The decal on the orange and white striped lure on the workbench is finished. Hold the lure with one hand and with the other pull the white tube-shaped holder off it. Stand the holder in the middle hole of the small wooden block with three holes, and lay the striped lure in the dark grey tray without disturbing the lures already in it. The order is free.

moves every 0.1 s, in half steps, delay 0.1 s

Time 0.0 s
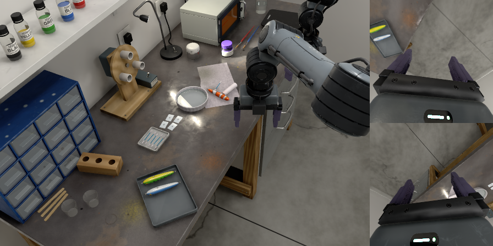C545 R580705501499600496410497457094e613618568 L532691432500600508600501491094e554602357

hold
Le505492503
Le512478508
Le517470511
R500500500500510500460e502492496 L496502503504498502460
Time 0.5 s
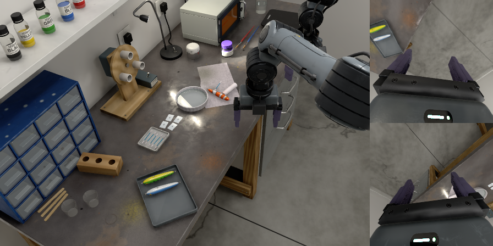C545 R580705501499600496410497457094e613618568 L532691432500600508600501491094e555600358

R500500500499532497460e505480494 L491508509509494500460
R500500500499556497460e508468488 L486516515517490502460
R500500500499576497460e507474490 L477522522523488503471
R500500500499588497470 L476524526528486503500
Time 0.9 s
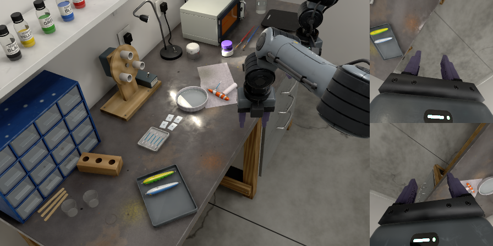C545 R580705501499600496401498487068e614614567 L529693435498598517600503497044e556602356

R500500500499592497500 L472524528529482504500
R500500500497592496500 L470526527530482507500
R500500500497590496500e502498501 L471526526530484507500
R500500500500592496500e504480493 L471524526531484505500
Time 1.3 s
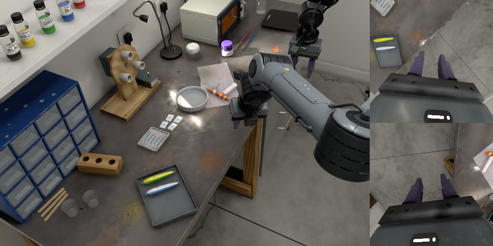C545 R580705501499600495415501553046e614615567 L523699441491592538599505510037e554617347

R500500500500592496500 L469522525529482504500
R500500500499592497500e499504502 L472524528527484505500e504632475
R500500500497592496500e501504503 L473524531527484505500e506654485
R499500502497584496500 L475526532527482505500e513640497
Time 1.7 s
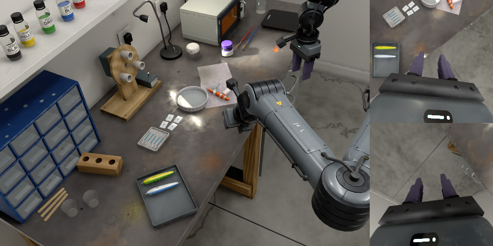C545 R580705501498600496469503595046e614613567 L517704447483581556597505524037e555642339

R500500500499570497500e495516506 L475524539525482504500e512598504
R497500505498550499500e498526513 L477526540521484502500e507566508
R488502519497528505500 L479526545519486503500e500558513
R478502534494516512500 L483526552518484505500
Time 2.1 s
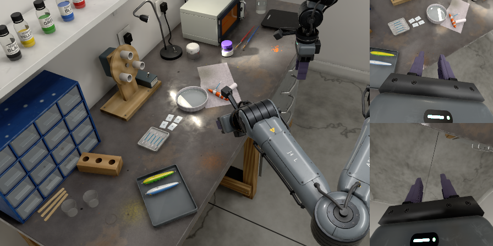C545 R580705502497600495515505599046e614617569 L511710455473570566593501536037e557665339

R470502545491516518500 L486526558514484503500
R465502554489518521500 L490528564513484500500
R461502559488518523500 L488530572511486501500
R460502560488520523500 L494532578506486501500
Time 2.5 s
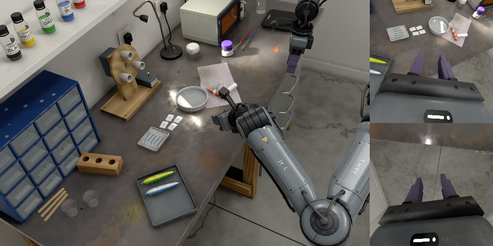C545 R573706513482598489526515595046e623621578 L508716468464562570588498547037e556683347

R459500562488520523500 L497532584503486499500
R459500562488520523500 L500532588501486498500
R459502562488520523500 L503532591499488497500
R460502560488520523500e563530530 L505532595495488497500
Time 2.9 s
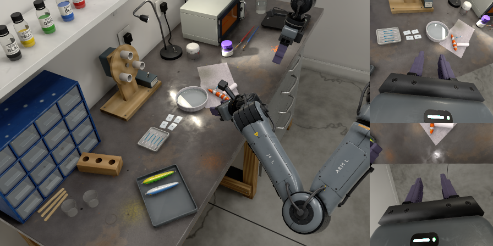C545 R564706526464592484537529588046e637629589 L508723487458561567583496556037e553701366

R460500560487520525500 L507530596493490496500
R459498562487520525500 L510530595493490496500
R461500563488520523500 L511530593491490495500e499526607
R461498563488522523500 L510530595491490495500e500518606
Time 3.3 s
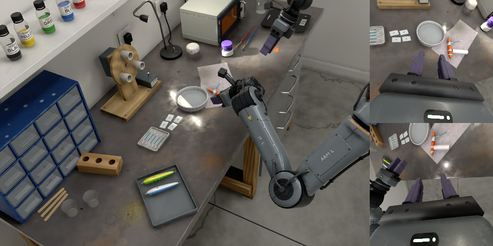C545 R555706540446582483543545579046e650636595 L509730509454566560578497562037e550710389

R461498563488520523500 L510530595493490496500e496504599
R462500561488520523500 L509530592493490496500
R465500560488520523500 L508528590493492496500
R469498552490516520500 L507524578493492496500
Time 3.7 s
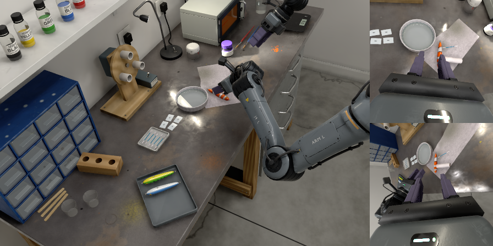C545 R546706554430570486546559567046e660643597 L512737530453571553574499568037e549712412

R477498540494512515500 L507518557495494497500
R485498524496508512500 L504512536496496498500
R494500508497504505500 L500506513
hold
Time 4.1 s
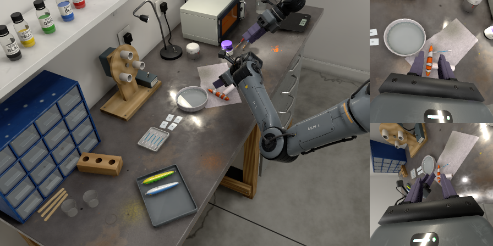C545 R542706562423562489545566560046e664648597 L513740541452574548571500571037e549709427

hold
hold
hold
L495520504
R500500500 L490540511502500501500
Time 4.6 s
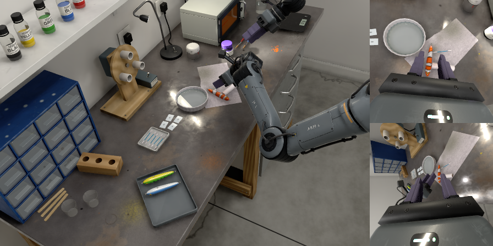C545 R542706561423562489545566560046e664648597 L513740541452573548571500571037e549709427

L486548513502498501500
L486548513
L489540512
L488530510
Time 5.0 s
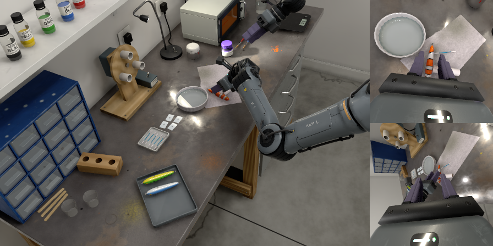C545 R542706561423562489545566560046e664648597 L510750543451573548570500571037e548707428

L488524510
L491520509
L495510506
hold
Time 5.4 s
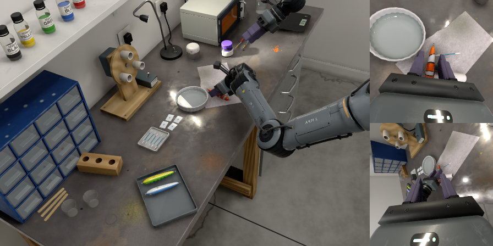C545 R542706561423562489545566560046e664648597 L508756546451573548570500571037e548706431

hold
L500500500
L500500500500500500464
hold
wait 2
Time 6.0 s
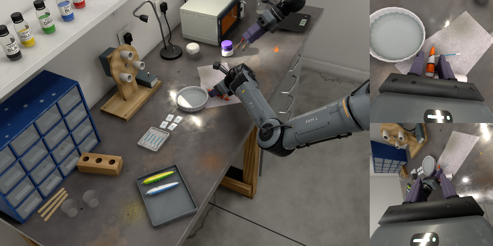C545 R542706561423562489545566560046e664648597 L507756546451573548570500571037e548706431

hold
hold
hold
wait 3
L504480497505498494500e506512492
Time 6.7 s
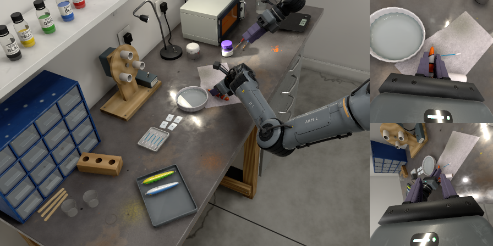C545 R542706561423562489545566560046e664648597 L507756546451573548570500571017e548706431

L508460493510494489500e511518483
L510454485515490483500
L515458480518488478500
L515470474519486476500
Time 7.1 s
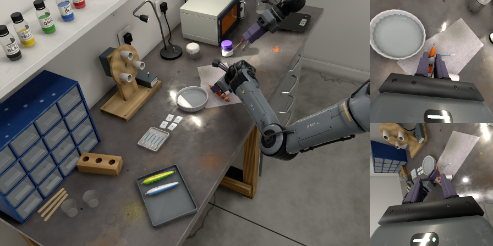C545 R542706561423562489545566560046e664648597 L509749544455573552567489574018e550709428

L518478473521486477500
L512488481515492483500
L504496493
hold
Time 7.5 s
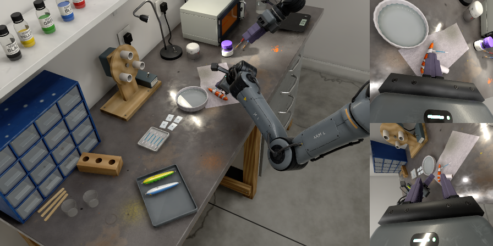C545 R542706561423562489545566560046e664648597 L512744539462572558557469576000e555715423

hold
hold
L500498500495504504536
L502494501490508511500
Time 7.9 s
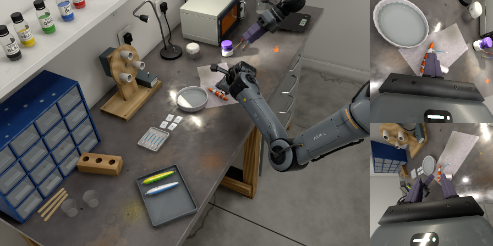C545 R542706561423562489545566560046e664648597 L512744539462572558557468576000e555715423

L501492503486512518500
L503492504483516520500
L503492504483516520500
L503492504483516520500
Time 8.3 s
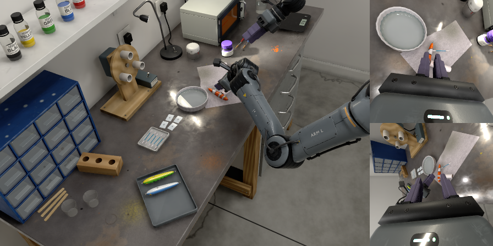C545 R542706561423562489545566560046e664648597 L513742540459573554566483573022e552712424

L502494501485512517500
L500494500490508511500
L500498500495504504500
L500500500499502502500
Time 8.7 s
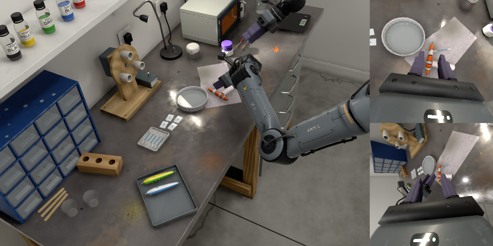C545 R542706561423562489545566560046e664648597 L513741540454573551574499568036e548708425

hold
hold
L495518509
L489538517500502500500
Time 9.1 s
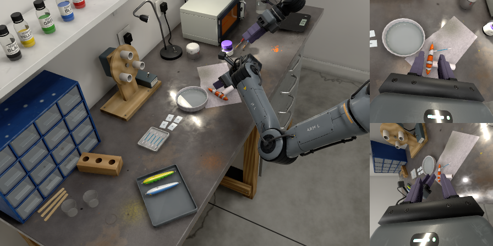C545 R542706561423562489545566560046e664648597 L513741540454573551574500567036e548708425

L485546521
L485548521500502500500
L486538518500502500500
L491528513
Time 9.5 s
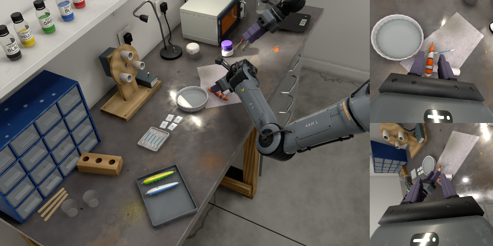C545 R542706561423562489545566560046e664648597 L510750544455573551575500566036e547706428

L490522511
L490520511
L494512508
hold
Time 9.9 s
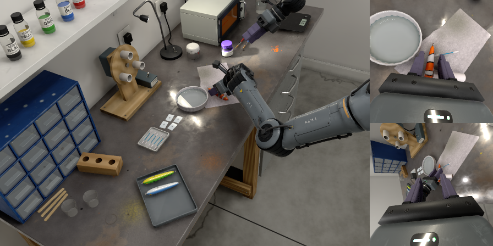C545 R542706561423562489545566560046e664648597 L508756547455573551575500566036e547705431

hold
hold
L501502498
L500504500500500500464
hold
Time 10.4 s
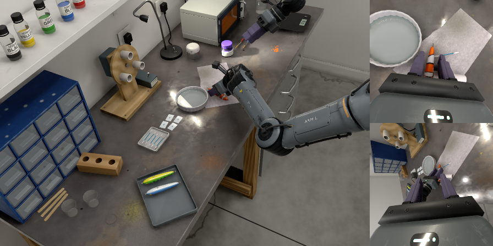C545 R542706561423562489545566560046e664648597 L507756547455573551575500566036e547705432

hold
hold
hold
hold
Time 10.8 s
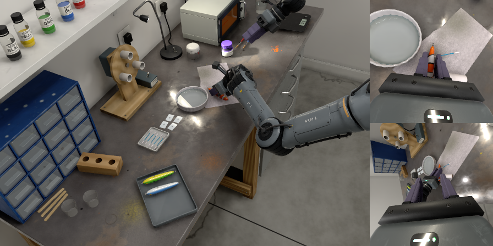C545 R542706561423562489545566560046e664648597 L507757547455573551575500566018e547705432

hold
hold
L505478496505498494500e506510492
L507458490509494487500e509516482
L511452483514488482500
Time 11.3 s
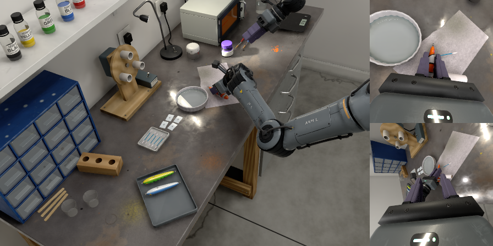C545 R542706561423562489545566560046e664648597 L508754547457573553575496566017e548706431

L514456478518484478500
L516468472519484476500
L517478471520484474500
L516482472520484474500
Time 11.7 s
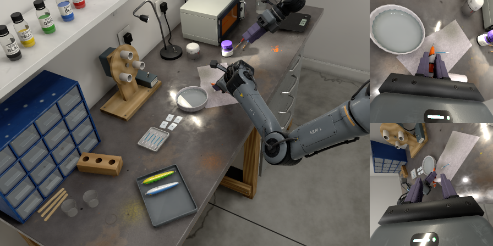C545 R542706561423562489545566560046e664648597 L511745541463573558564475572017e551711425

R499500497 L516482472522484475500
R498506481 L519482472522484475500
R499512462 L519482472520484474500e540530478
R497518440 L519480472520484474500e542530483
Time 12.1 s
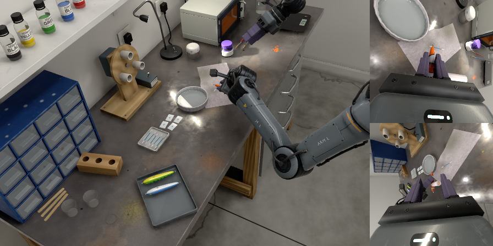C545 R542707558423562489545566560046e664648597 L515741535469569565548452574017e558718418

R495522426 L518480473520484474500e540526483
R496522419 L516482472519484476500e538522483
R496520424 L514482473518486478500e537520485
R496518442 L513486480515488480500
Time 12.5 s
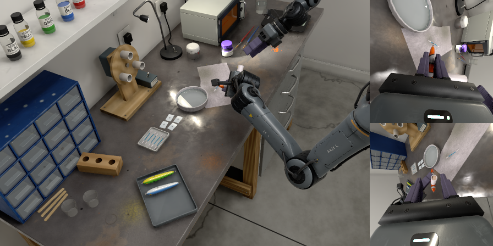C545 R541711542423562489545566560046e655650596 L519737529473564572528434570017e567724415

R499512459 L510490485511492488500
R499506479 L505494494505496494500
hold
hold
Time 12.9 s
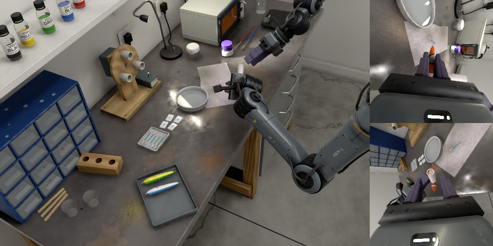C545 R541714535423562489545566560046e648652595 L521735526475562575519428566017e572726413

hold
hold
R485512499
R471524496
R467526494500502500500
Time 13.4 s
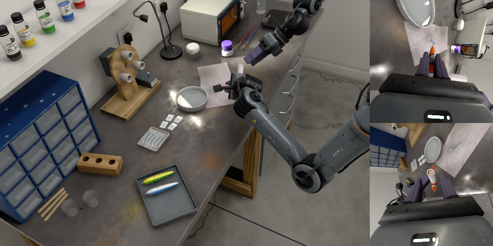C545 R539714535423562489545566560046e647653594 L521735526475562575519428566017e572726413

R473522495
R477518497 L500500500
R480516499
R490510497
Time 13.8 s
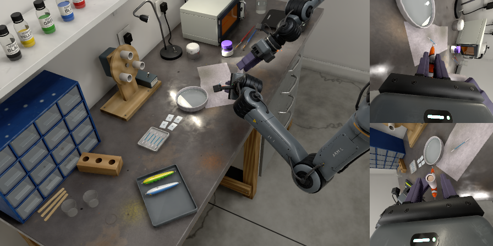C545 R533719534422562490545566560046e641656592 L521735526475562574519428566017e572726413

hold
R500500500
R500500500500500500460
R500500500500500500460
R500498500500500500460
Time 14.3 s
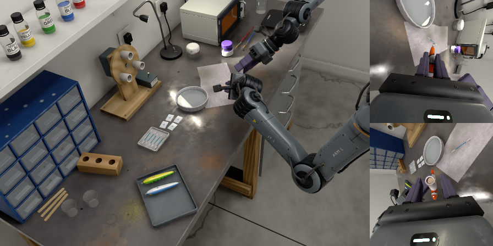C545 R532721534423562490545566560046e640657592 L521735526475562574519428566017e572726413

R500498500500500500460
R500500500500500500471
hold
hold
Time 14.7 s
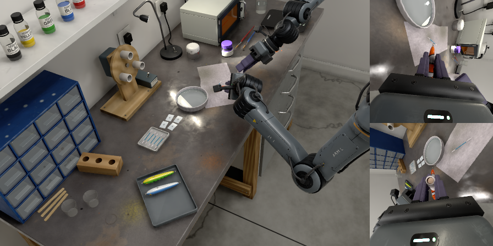C545 R532721534422562490545566560020e640657592 L521735526475562574519428566017e572726413

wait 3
R500496504
R503492508
R503486513
R503484515
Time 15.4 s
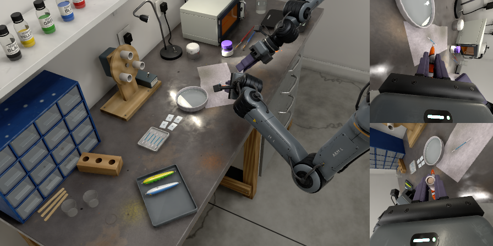C545 R532720534423562489545566560020e640656592 L521735527475562575519428566017e572726413

R504484513
R503482515e512484506
R503480517e512484504
R504482518e515490506
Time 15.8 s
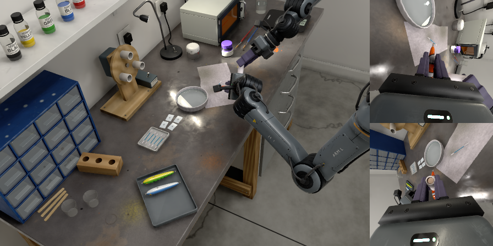C545 R533717537423562490545566560020e643654593 L521735526475562575519428566017e572726413

R506484514e513488505
R504484513
hold
hold
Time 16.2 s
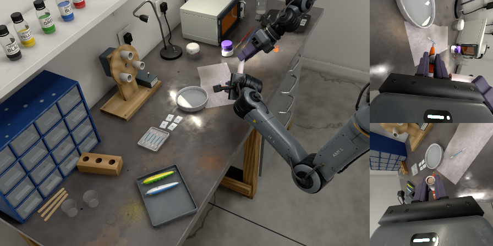C545 R534713541423562490545566560020e646651594 L521735526475562575519428566017e572726413

hold
hold
hold
B504501507
B511504518
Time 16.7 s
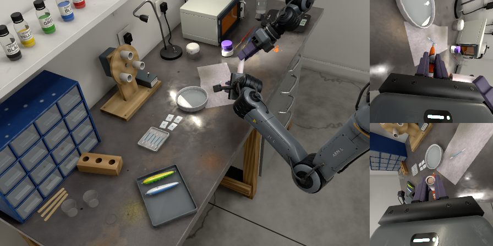C545 R534713541423562490545566560020e646651594 L521735526475562575519428566017e572726413

B518507531
B525510543
B531512553
B535514561
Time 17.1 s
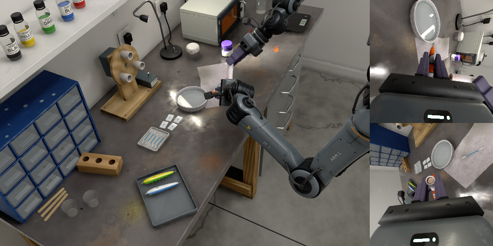C545 R519713532424562483540566563020e626651595 L508735516468562572513428568017e568726408

B539516568
B541517573
B542518575
B542518575
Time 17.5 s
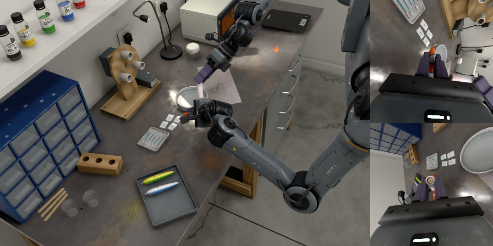C545 R488713507429562468526566570020e580651590 L480735489455562564499428569017e561726395

B541517573
B539516568
B535514561
R502500501499500502500 B530512552
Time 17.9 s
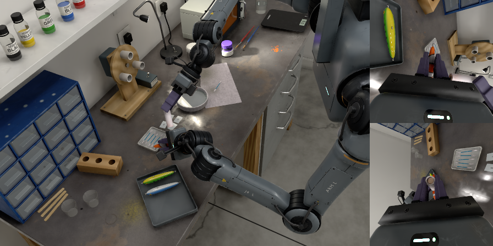C545 R460713473438562453510566574020e532651574 L456735453441562553484428567017e557726380

B524509542
B517506530
B510504518
hold
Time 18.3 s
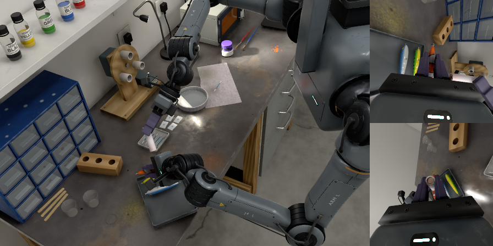C545 R448712449444562445499566575020e506651560 L447735429435562544475428564017e556726370

hold
hold
hold
hold
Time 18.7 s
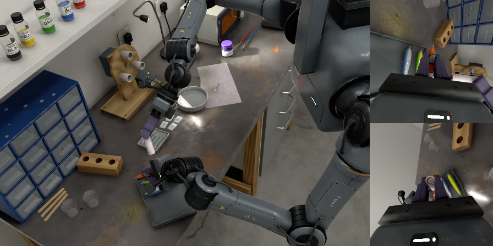C545 R447713448445562444499566575020e504651559 L446735428435562543474428564017e556726370

hold
R489506503507502504500 L505502496493500501500
R478514507515504506500 L511504492486502502500
R469520509523506507500 L515506488477504502500
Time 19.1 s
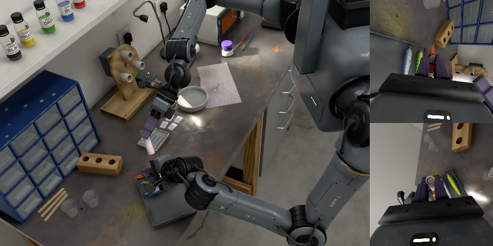C545 R447713448444562446498565576020e503651558 L447735427434563542474429565017e556726369

R460526513529506510500 L519508485470504501500
R454528515532508512500 L522506484469504500500
R454528515532508512500 L524508483468504501500
R454528515532508512500 L523508481468502501500
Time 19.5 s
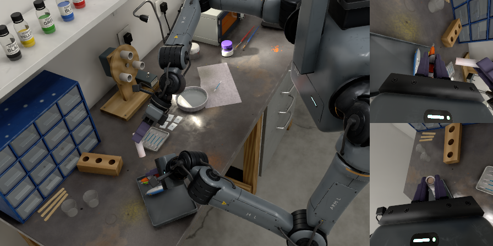C545 R438719450437568462498548588020e498650549 L451737424435569531477443579017e556725365

R454528515535508511500 L523510482468504501500
R454526515535508511500e469494433 L521508481468504501500
R454524515532508512500e477496432 L522506480468504501500e493488474
R457524514530508511500 L524506483468504501500e490486475
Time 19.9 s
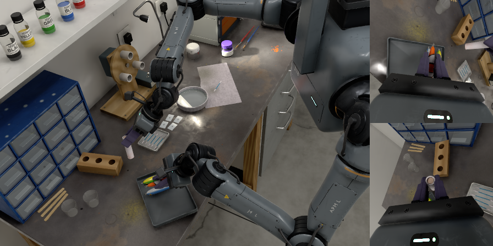C545 R428725454429569483500524597020e491649536 L456738420434574514480465591017e554722359

R461522514529508510500 L522506484468504501500e484482474
R468516510524506510500 L520504483468504501500e481480475
R478512507517504506500 L520506483472502502500e483482480
R491508504508502502500 L515506488479502501500
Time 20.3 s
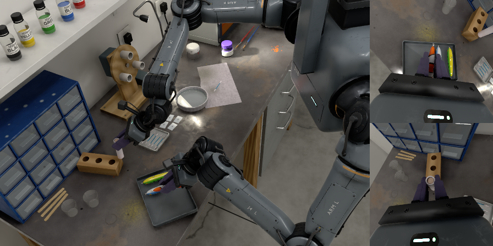C545 R419729456424564501504504600020e488650523 L461739416433574498483488598017e551718353

R497502501 L511502492484502501500
hold
hold
hold
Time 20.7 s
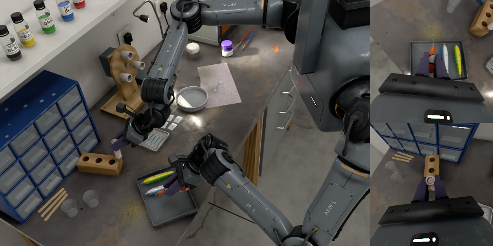C545 R418730457423564504505500600020e488651521 L463740414433573490485500599017e549716350

hold
hold
L501502503
hold
hold
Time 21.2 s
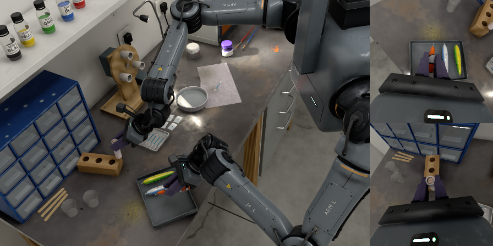C545 R418730457423564504505500600020e488651521 L463741415433573490485500599017e549716351

hold
R477500502501500507500 L489516499
R453502503501500516500 L481534497
R438502502501500521500 L476542494
R434502502502500521500 L479546496
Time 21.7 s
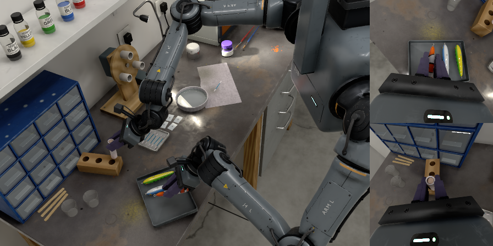C545 R413730457420559504505500600020e488651520 L461744414433573489484500599017e545712348

R445504503502500519500 L486538497
R462508501500500513500 L492528498
R481516502 L498526499
R496520500 L500522500498500499500
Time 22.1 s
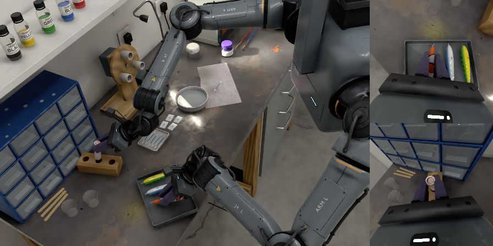C545 R401732458413548505506500600020e487653515 L458752414433573490484500599017e539706344

R501518498 L500512500
R503514499 L500504500500500500519
R503508499499500497500
R502508501500500491500 L500500500
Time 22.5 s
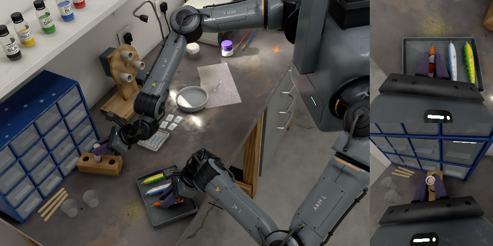C545 R400735458412547505506500600020e487656513 L458756414433573489484500599017e538704343

R497510501498498481500
R493512501498498474500
R490518502499500470500
R490522502498500472500
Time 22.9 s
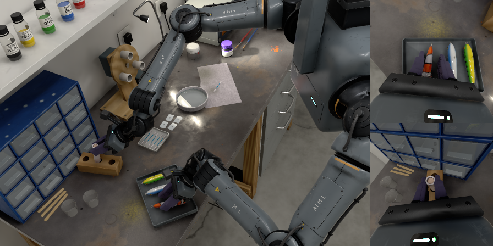C545 R399735458418557504505500600020e487655514 L457755414433573489484500599036e538704343

R496522503498500481500
hold
hold
hold
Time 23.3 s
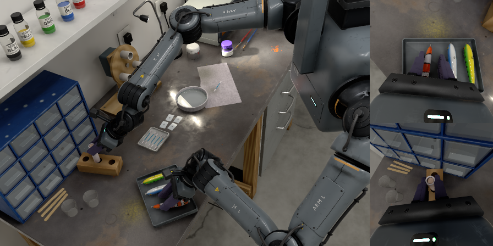C545 R397735458425566505506500600020e487654511 L457755414433573489484500599036e538704343

hold
L505500498
hold
hold
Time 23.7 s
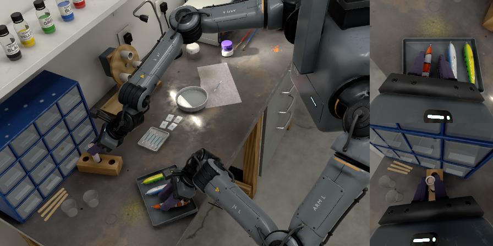C545 R397735458425566505506500600020e487654511 L457755414433573489484500599036e538704343

hold
R506510501501498503500 L508484502
R508498502500498509500 L514468503
R513494502501500516500e499492511 L516462504
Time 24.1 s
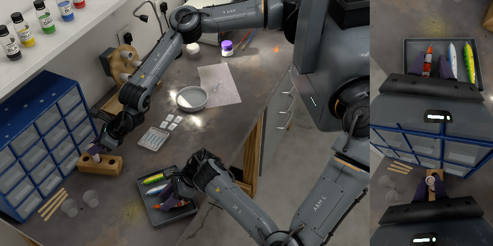C545 R397735457424565504505500600020e487654512 L458754413433573489484500599036e539705343

R512494499501500521500 L514456503500500500540
R510500498501500516500 L517444502500500500540
R506504501500500509500 L524436506500500500540
R504506502501500503500 L526430507499500502540e549554561
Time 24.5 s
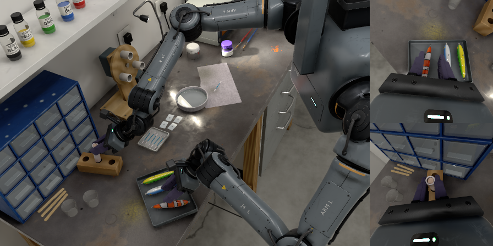C545 R400734457417555504505500600020e487654514 L462744414433573490485500599036e546714348

R502506501500500496500 L525430504499500502540e544546568
R496504500500500491500 L520444501500500500540e534534560
R491506500499500484500 L513462500498498499528
R491510500499500479500 L506480501
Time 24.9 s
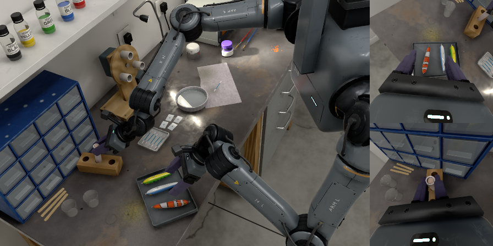C545 R400735458418556504505500600020e487654513 L467730415433573490485500599076e557725363

R491508500499500479500 L502492501
R494506499498500486500
R498502499
hold
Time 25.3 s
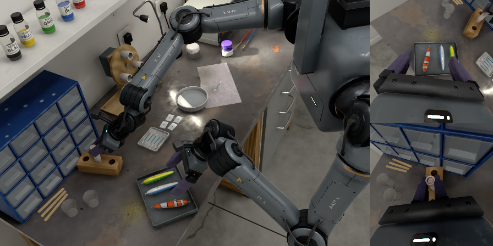C545 R398737458426567504505500600020e487654511 L468727415433573489484501599094e557726366

hold
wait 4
L497500501
hold
hold
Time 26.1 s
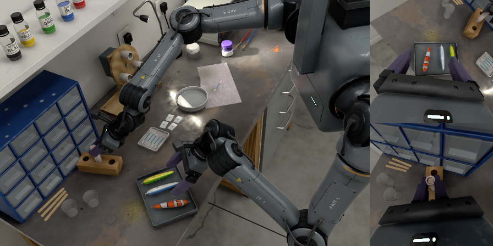C545 R398737458426567504505500600020e487654511 L468727415433573489484501599094e557726366

L500500500
hold
R500502500
R500510500
R498520499
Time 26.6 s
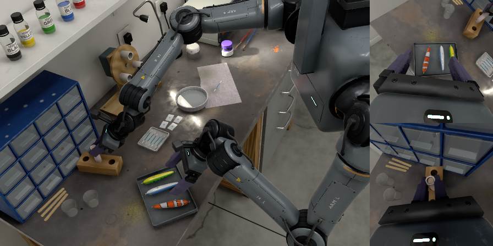C545 R398737458426567504505500600020e487655511 L468727415433573489484501599094e557726366

R498524499
R497522501500502500514
R500514500
hold
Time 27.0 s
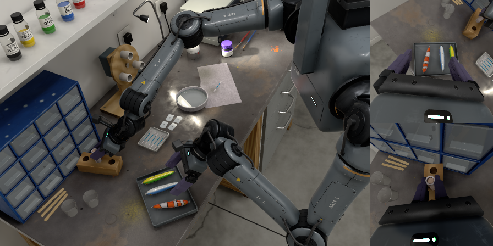C545 R398742458426568504506500600020e487658510 L468727415433573489484501599094e557726366

R500500500
hold
hold
R500500500
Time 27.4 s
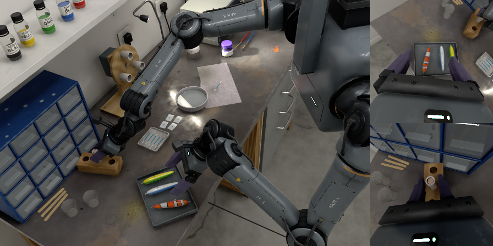C545 R398742458426568504506500600034e487658509 L468727415433573489484501599094e557726366

hold
hold
R512486499
R522470500
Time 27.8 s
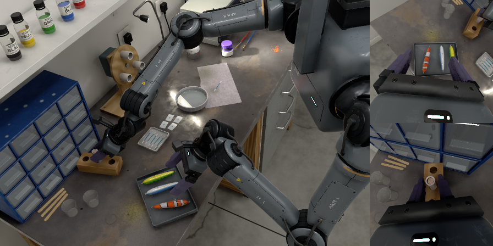C545 R398742458426568504506500600034e487658509 L468727415433573489484501599094e557726366

R527462500
R530462498500500500540
R540458496500500500540
R550458499500500500540
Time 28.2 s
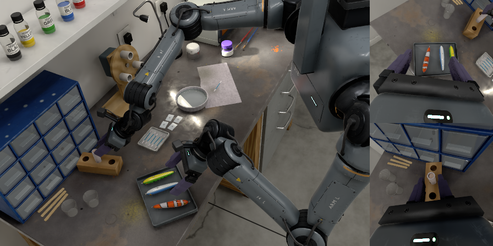C545 R405734457426567504506500600034e487653514 L468727415433573489484501599094e557726366

R560452497500500500540
R565452495500500500540e502468519
R556458495500500500540e501472512
R539472498503500499530
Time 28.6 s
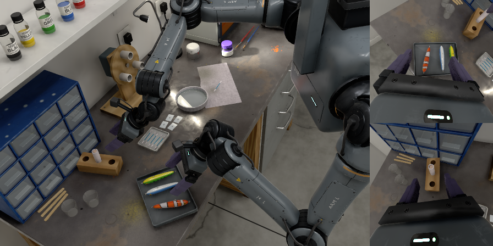C545 R418723456426567504505500600071e488647520 L468727415433573489484501599094e557726366

R519486498
hold
R502500501
hold
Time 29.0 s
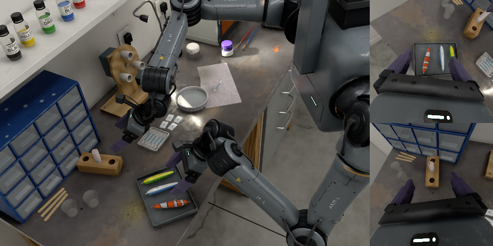C545 R422720456426567504505499600094e488644521 L468727415433573489484501599094e557726366

hold
hold
hold
hold
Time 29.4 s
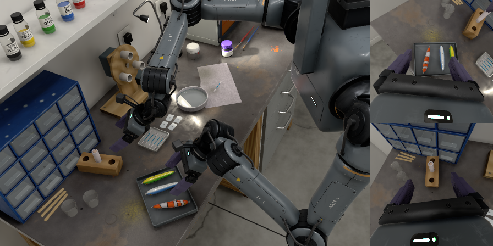C545 R422720456426567505505499600093e488644521 L468727415433573489484501599094e557726366

hold
hold
hold
hold
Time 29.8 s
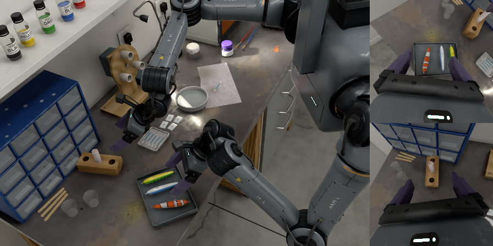C545 R422720456426567505505499600093e488644521 L468727415433573489484501599094e557726366

done
